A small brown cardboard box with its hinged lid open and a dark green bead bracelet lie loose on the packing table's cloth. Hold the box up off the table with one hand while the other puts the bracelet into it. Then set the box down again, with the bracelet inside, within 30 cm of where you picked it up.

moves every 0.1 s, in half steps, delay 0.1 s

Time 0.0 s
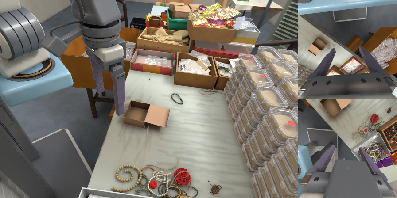C542 R480570324500600500562500422080e427464352 L442556414500600500438500579080e375465427

hold
R510506513500494500500 L507508497496498502500
R526514532500488500492 L519522493494494505494
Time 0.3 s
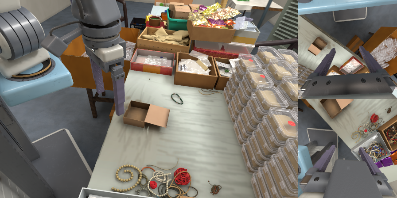C542 R480570324500600500562500422080e427464352 L442556414500600500438500579080e375465427

R548528557500476500500 L537542489488488508500
R567538577500468500493 L552558485483482510494
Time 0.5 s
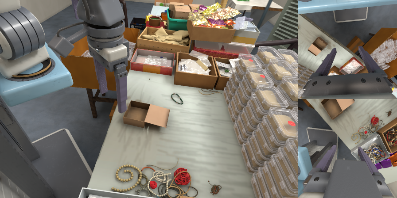C542 R482572326500600500565500424072e428464352 L443558413498600498437501577074e377465426

R578546592500462500500 L561568480479480512500
R583548598500460500493 L564574477478478515493
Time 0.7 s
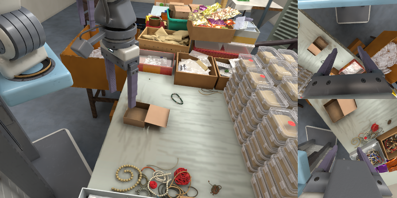C542 R488575333500600500572500431065e432465351 L448563412496600493433502574068e383467426

R585550602502458499500 L566576476478478515500
R585552602502458499492 L566576476478478515494
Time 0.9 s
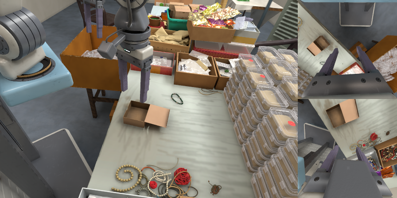C542 R494579341499600499579500439058e439466352 L453569410492599486428504570061e392470426

R585554602502458499500 L565576474477478513500
R584556600502458499492 L563576475475478514494
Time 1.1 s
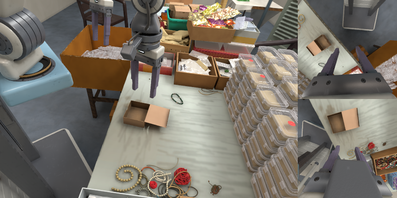C542 R501583349499600500586500449050e446469353 L458576408489597480424505565055e401474426

R584556600502458499500 L563576473475478514500
R584558600502456499493 L563576473477478513493
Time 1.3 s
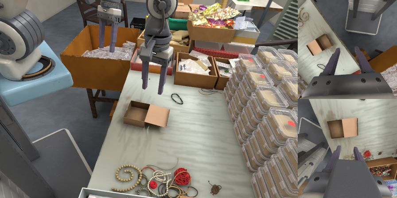C542 R508588357499600500592500460042e454472356 L464582406486595472420506559049e409479426

R584558600502456499500 L561576470477478513500
R581560599501458497493 L561576470477478513494
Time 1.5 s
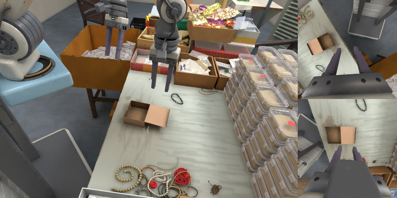C542 R515592365499600500596501472035e462476360 L469588404485593465416506554042e417486427

R580564597501458497500 L558576469477478513500
R579566595499458498492 L557578465477478513494
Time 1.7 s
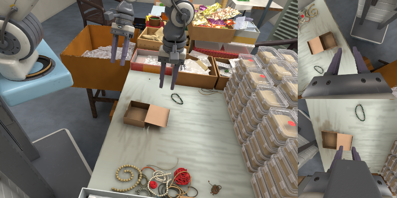C542 R522597374500600500599500484028e469481364 L474594401483589458413506548036e424492428

R579570594500458500500 L553578462476478515500
R578574592500458500500 L552580460476478515500
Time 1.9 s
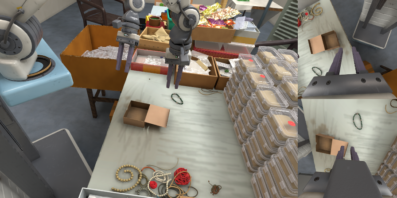C542 R528603381500600499600500496020e475487369 L478601398482586452410505542030e429500429

R573582587502458499500 L546580457478478515500
R569592583502458499500 L539580451477478513500
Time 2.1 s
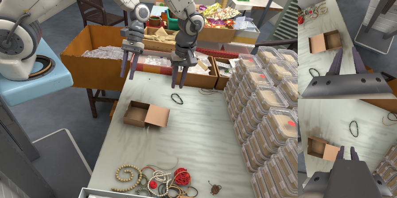C542 R535609389499600499600501508020e481495373 L483607395482581445407504536030e435509430

R555592567502462499500 L527572450479480512500
R538586549502468499500 L517562455483482510500
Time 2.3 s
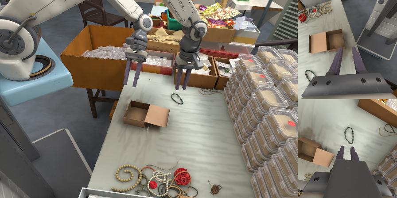C542 R540617396499600500598501519020e486504378 L486614391482577439405502531030e438518430

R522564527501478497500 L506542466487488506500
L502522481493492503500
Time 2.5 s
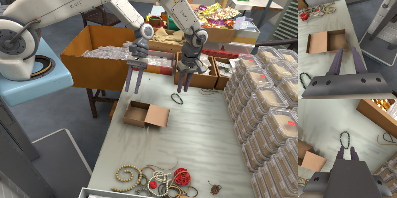C542 R543624400499600500596501528020e489512381 L487619387483574435403500526030e441525429

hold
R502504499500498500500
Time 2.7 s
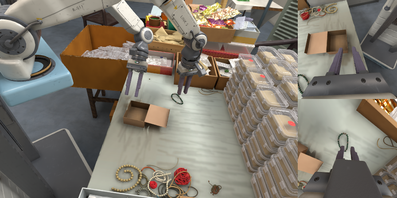C542 R544627401500600500595500531020e491516382 L487621386483572433403500524030e441528429

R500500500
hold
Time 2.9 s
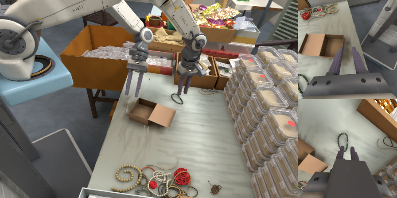C542 R544627401500600500595500532020e491516382 L487621386484572432403500523030e441528429

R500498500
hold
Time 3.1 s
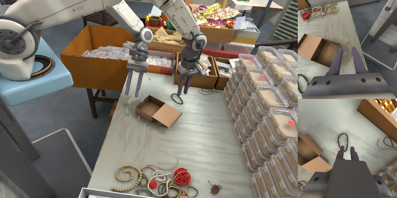C542 R544627401500600500595500532020e491516382 L487621386484572432403500523030e441528429

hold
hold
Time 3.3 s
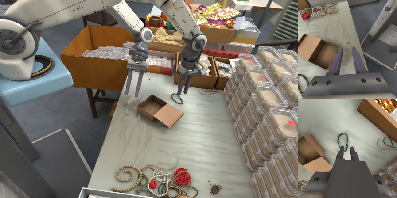C542 R544627401500600500595500532020e491516382 L487621386484572432403500523030e441528429

L500500496500492500500
L501498493500480500500
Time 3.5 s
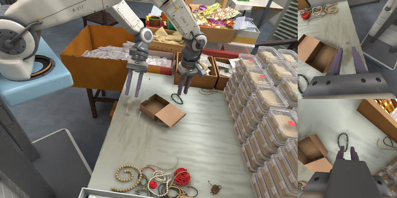C542 R544627401500600500595500532020e491516382 L487621386484572432403500523030e441528429

L503498488500468500500
L506496484500458500500
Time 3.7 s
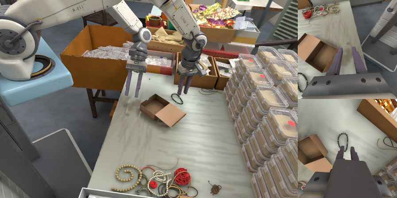C542 R544627401500600500595500532020e491516382 L488621385488572432402500517030e441527429

L506496484500454500500
L506496484500452500500
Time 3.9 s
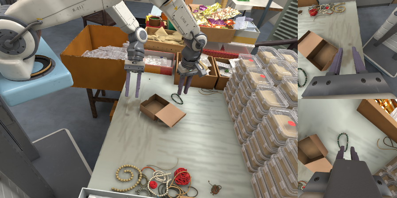C542 R544627401500600500595500532020e491516382 L488620384496572430400500505030e440523429

L506496484500450500500
L506498484500450500500
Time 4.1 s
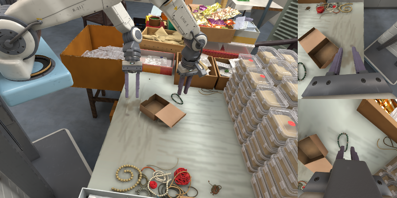C542 R544627401500600500595500532020e491516382 L489620382506572430400500492030e439519428

L507498486500450500500
L508498488500450500500
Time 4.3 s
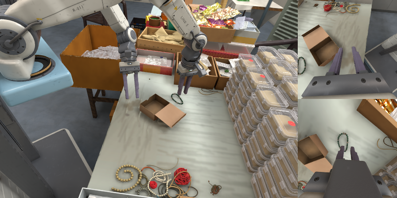C542 R544627401500600500595500532020e491516382 L489620381516572432403500478030e437515427

L508498488500450500500
L506498489500450500500
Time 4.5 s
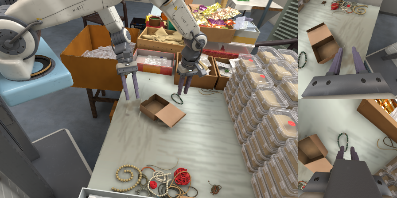C542 R544627401500600500595500532020e491516382 L490620380525571435407500464030e436512425

L506500489501450502500
L506500489501450502500
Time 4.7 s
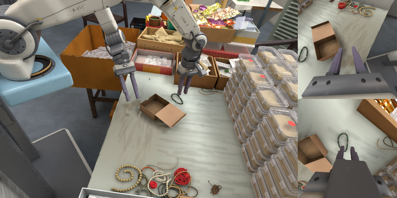C542 R544627401500600500595500532020e491516382 L490620379534571439413500451030e435510422

L508502490500450500500
L509502491502452499500
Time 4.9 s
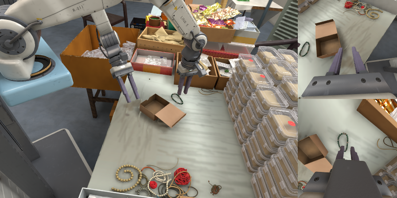C542 R544627401500600500595500532020e491516382 L491620378542572444420499440030e433508419

L508504494502458499500
L507504497500466500500
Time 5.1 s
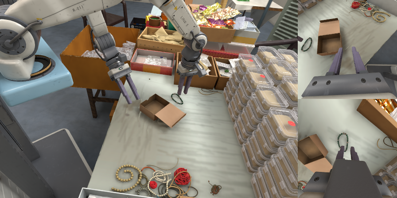C542 R544627401500600500595500532020e491516382 L492620377549572451429500429030e432507415

L504504500500478500500
L503502501500488500500
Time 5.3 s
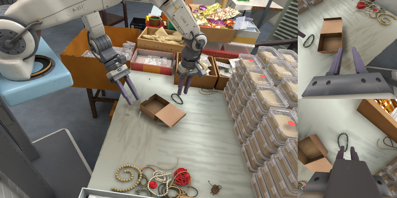C542 R544627401500600500595500532020e491516382 L492620377553572455436500423030e431506412

hold
hold
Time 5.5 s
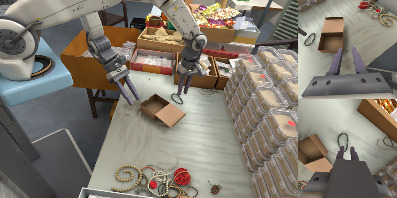C542 R544627401500600500595500532020e491516382 L492620377555572457438500421030e431507411

hold
hold
R497506508500500500503 L518502509500506500500
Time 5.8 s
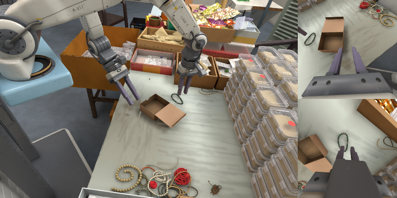C542 R544627401500600500595500532020e491516382 L492620377555572457439500421030e431506411

R495514513 L534508517500512500500
R495526513502502499500 L546524509500514500500
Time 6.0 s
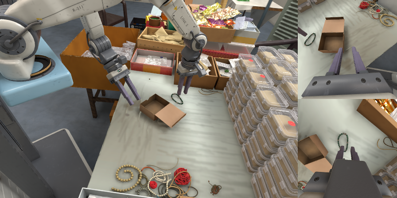C542 R544627401500600500595500532023e491516382 L493621377554572457437500422030e431507411

R497532508 L546538494500514500500
R497532503 L541546479500510500500
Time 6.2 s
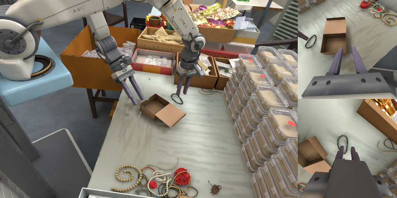C542 R544629402500600500595500531023e491518383 L497623378552572454434500425030e433509414

R499530503 L535544475
R501524502 L527534477
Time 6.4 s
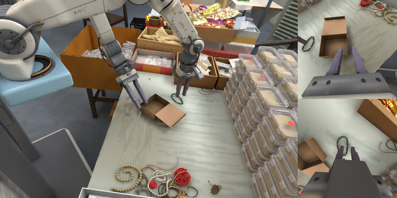C542 R543632402500600501595500531023e491519383 L501627377551572453432500427030e435514414

R500520500 L518526483
L511516490
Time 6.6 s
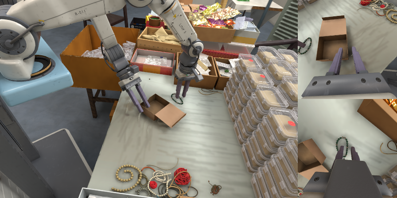C542 R544634403500600501595500531023e492521383 L503629375551572452432500427030e437518413

hold
hold
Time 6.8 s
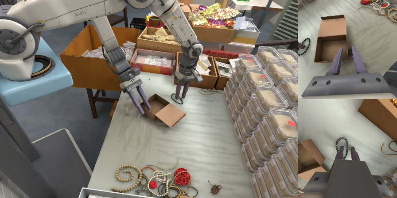C542 R544635402500600501595500531023e492522383 L504631374551572452432500427030e437520412

hold
R500500500500500500477 L500500500500500500470
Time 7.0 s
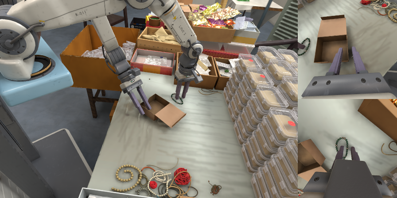C542 R544635402500600501595500531023e492522383 L504631374551572453432500427030e437521412

hold
hold
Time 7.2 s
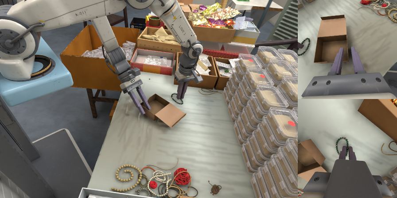C542 R544635402500600501595500531007e492522383 L504631374551572452432500427009e437521412

hold
hold
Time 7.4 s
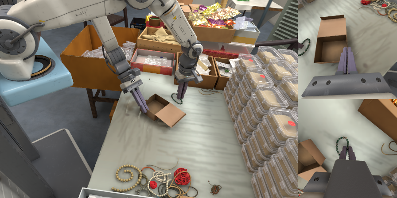C542 R544635402500600501595500531007e492522383 L504631374551572452432500427002e437521412

hold
R498480501500502500505 L500490500500500500505
R497458499500504500500 L500480500
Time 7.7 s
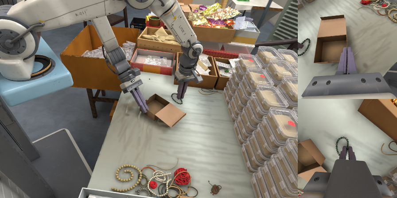C542 R544635402500600501595500531007e492522383 L504631374551572452432500427002e437521412

R490422493500510500500 L500462500
R482396489498518501500 L500450500
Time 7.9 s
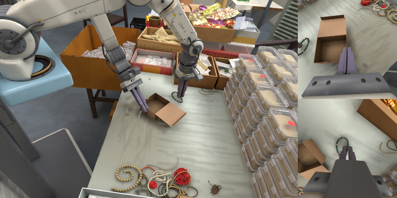C542 R543631402500600501596500530007e492520383 L504629374551572452432500427002e437520412

R468382478498522501500 L500442500500502500500
R454382468498524501500 L498440501
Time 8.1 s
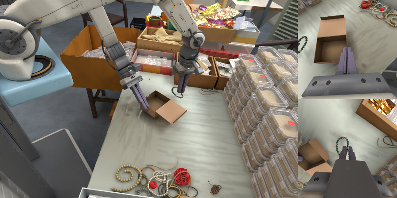C542 R542623401500600500597499525007e490514382 L504625374551572452432500427002e436517412

R438394456498524501500 L498440501
R426408446500526500500 L500440500
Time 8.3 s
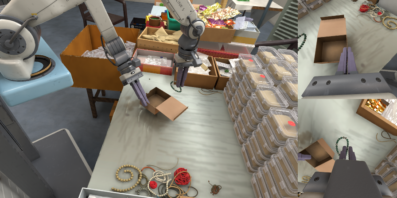C542 R538613399501600500598499518007e485505380 L504620374550572452431500428002e434513413

R413430437500526500500 L500448500
R406450431501524502500 L500458500
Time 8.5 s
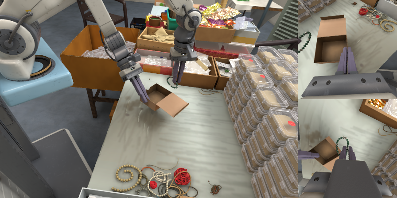C542 R532605394501600500599499511007e480496378 L504615374550572452431500428002e433509413

R412472439499520503500 L498474501
R428488450499516503500
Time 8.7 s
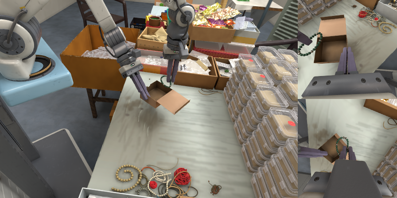C542 R524602388501600500600499504007e474488374 L504612374550572452431500428002e431506413

R455498470498510501500
R477500484
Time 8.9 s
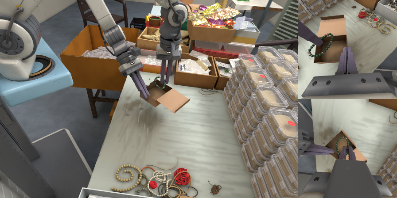C542 R519601385500600500600500500007e471484371 L504611374550572452431500428002e431505414

hold
hold
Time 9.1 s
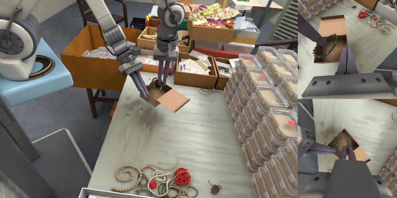C542 R517601383500600500600500498007e469483371 L504611374550572452431500428002e431505414

hold
R502514499
R502528499
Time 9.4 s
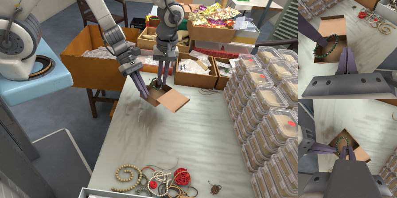C542 R517601383500600499600500498007e469483371 L504611374550572452431500428002e431505414

R502544499
R502550499
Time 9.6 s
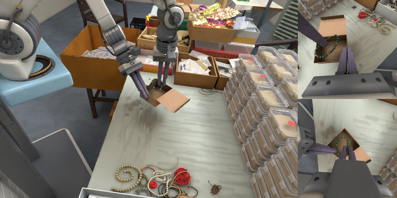C542 R517603383500600499600500498007e470484371 L504611374550572452431500428002e431505414

R500552500
R500546500
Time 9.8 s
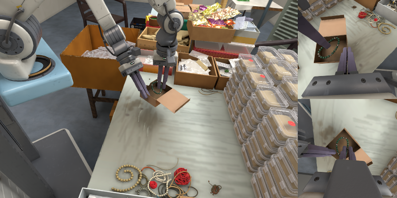C542 R517607383500600499600500498007e472486371 L504611374550572452431500428002e431505414

R500536500
R500526500
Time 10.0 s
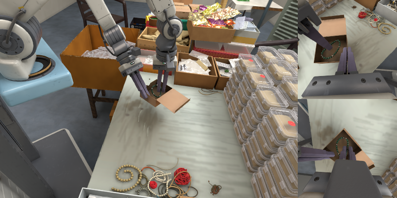C542 R517611383500600499600500498007e475488372 L504611374550572452431500428002e431505414

R500516500
R500508500500500500510
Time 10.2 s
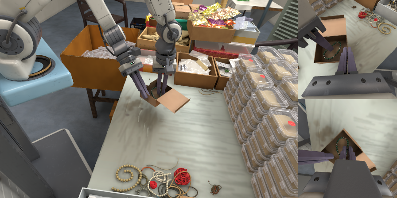C542 R517613383500600499600500498007e476490372 L504611374550572452431500428002e431505414

R500502500500500500509
hold
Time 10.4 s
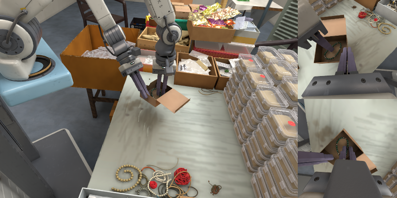C542 R517614383500600499600500498017e477490372 L504611374550572452431500428002e431505414

hold
R500494500
R500470500
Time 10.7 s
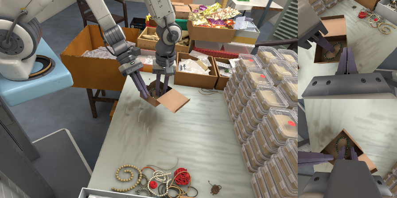C542 R517614383500600499600500498016e477490372 L504611374550572452431500428002e431505414

R501442497 L500502500
R506412493 L502514499
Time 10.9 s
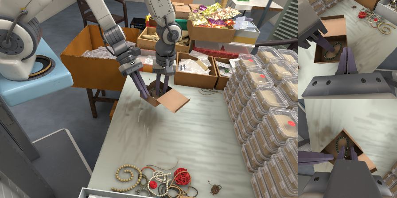C542 R517613383500600499600500498016e476490372 L504611374550572452431500428002e431505414

R514396483 L502530499
R532404459 L502548499
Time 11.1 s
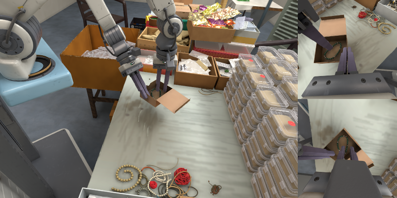C542 R517607383500600499600500498016e473486371 L504612374550572452431500428002e431505414

R549426435500500500529 L502558499
R566454414 L502564499501498497500
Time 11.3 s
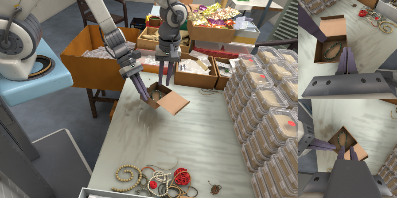C542 R519598381500600500600500498016e469482369 L504615374550572452431500428002e432508413

R572474407500500500540 L502566499
R564488415500500500535 L500560500
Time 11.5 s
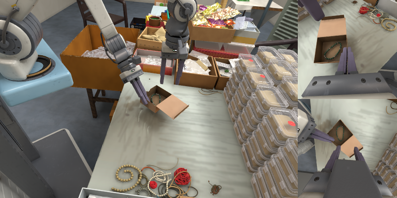C542 R524593374500600500600500498045e469482365 L504620374550572452431500428002e434512413

R550494433 L502550499
R532498459 L500536500
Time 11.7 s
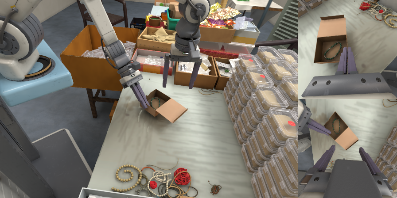C542 R530592367500600500600500498080e472484361 L504625374551572453431501427002e436516412

L500524500
R506500493 L500514500
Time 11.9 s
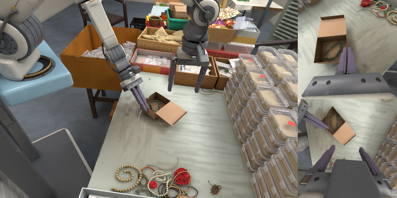C542 R533592362500600500600500498080e474485359 L504629374551572453432501427002e437519412

hold
hold
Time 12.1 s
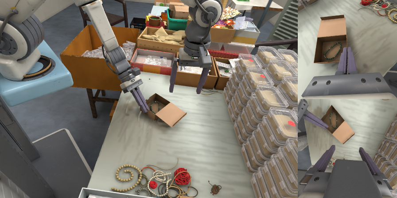C542 R534592361500600500600500498080e474486359 L504630374551572453432501427002e437520412

hold
hold
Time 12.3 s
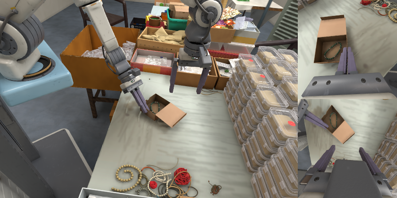C542 R534592361500600500600500498080e474486359 L504631374551572453432501427002e437521412

L500500500501500502522
hold
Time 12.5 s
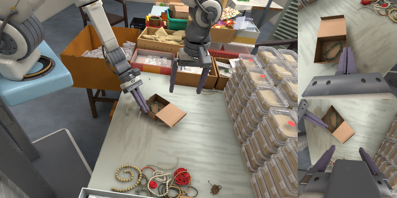C542 R534592361500600500600500498080e474486359 L504631374551572453432501427005e437521412

hold
hold
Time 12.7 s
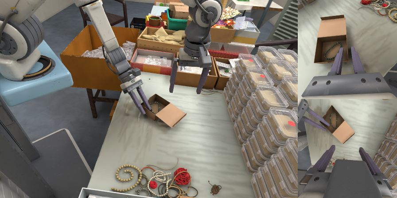C542 R534592361500600500600500498080e474486359 L504631374551572453432501427024e437521412

L494490505
L483476515
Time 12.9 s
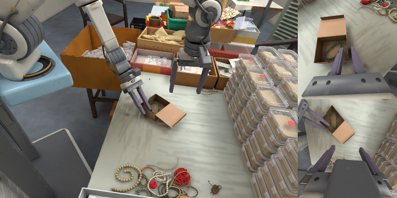C542 R534592361500600500600500498080e474486359 L504631374551572453432501427024e437521412

L472454526
L463432535
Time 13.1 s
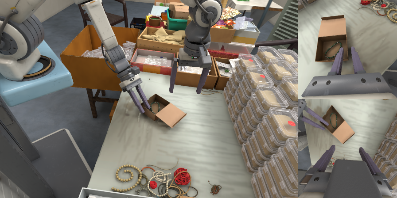C542 R534592361500600500600500498080e474486359 L503629375551572453432501427024e437519412

L460416538
L460406536
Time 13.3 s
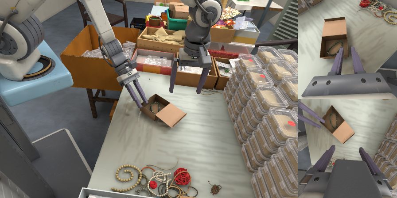C542 R534592361500600500600500498080e474486359 L500623378551572453432501427024e435514414

L468406530500500500540
L475416523500502500540
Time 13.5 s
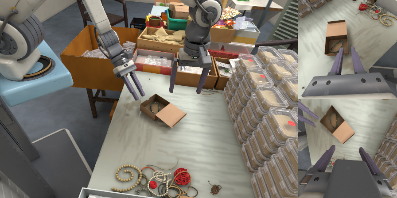C542 R534592361500600500600500498080e474486359 L497615381551572453432501427024e432506416

L484438514500500500540
L492464506500500500523
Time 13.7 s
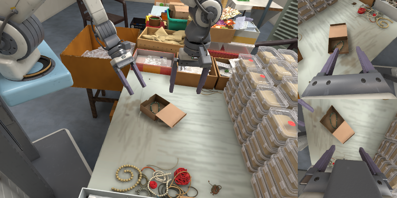C542 R534592361500600500600500498080e474486359 L495608382551572453431501427064e428499418

hold
hold
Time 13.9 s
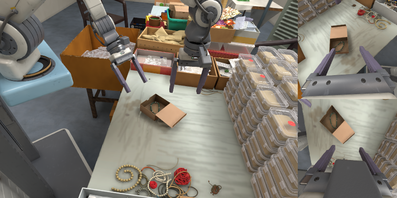C542 R534592361500600500600500498080e474486359 L494605383551572453432501427080e426496419

hold
hold
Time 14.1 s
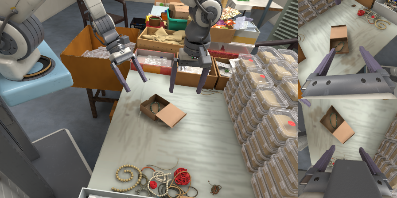C542 R534592361500600500600500498080e474486359 L494605383551572453432501427080e425496419

hold
hold
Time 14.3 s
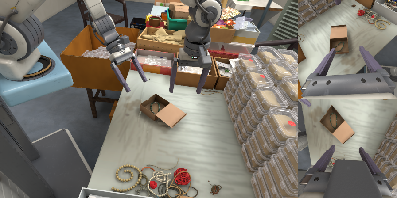C542 R534592361500600500600500498080e474486359 L494605383551572453432501427080e425496419

hold
hold
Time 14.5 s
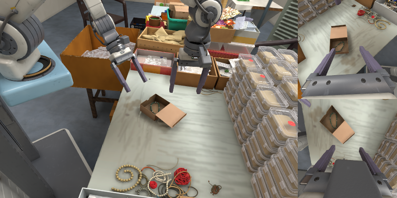C542 R534592361500600500600500498080e474486359 L494605383551572453432501427080e425496419

hold
hold
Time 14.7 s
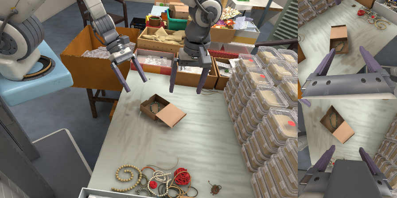C542 R534592361500600500600500498080e474486359 L494605383551572453432501427080e425496419

done
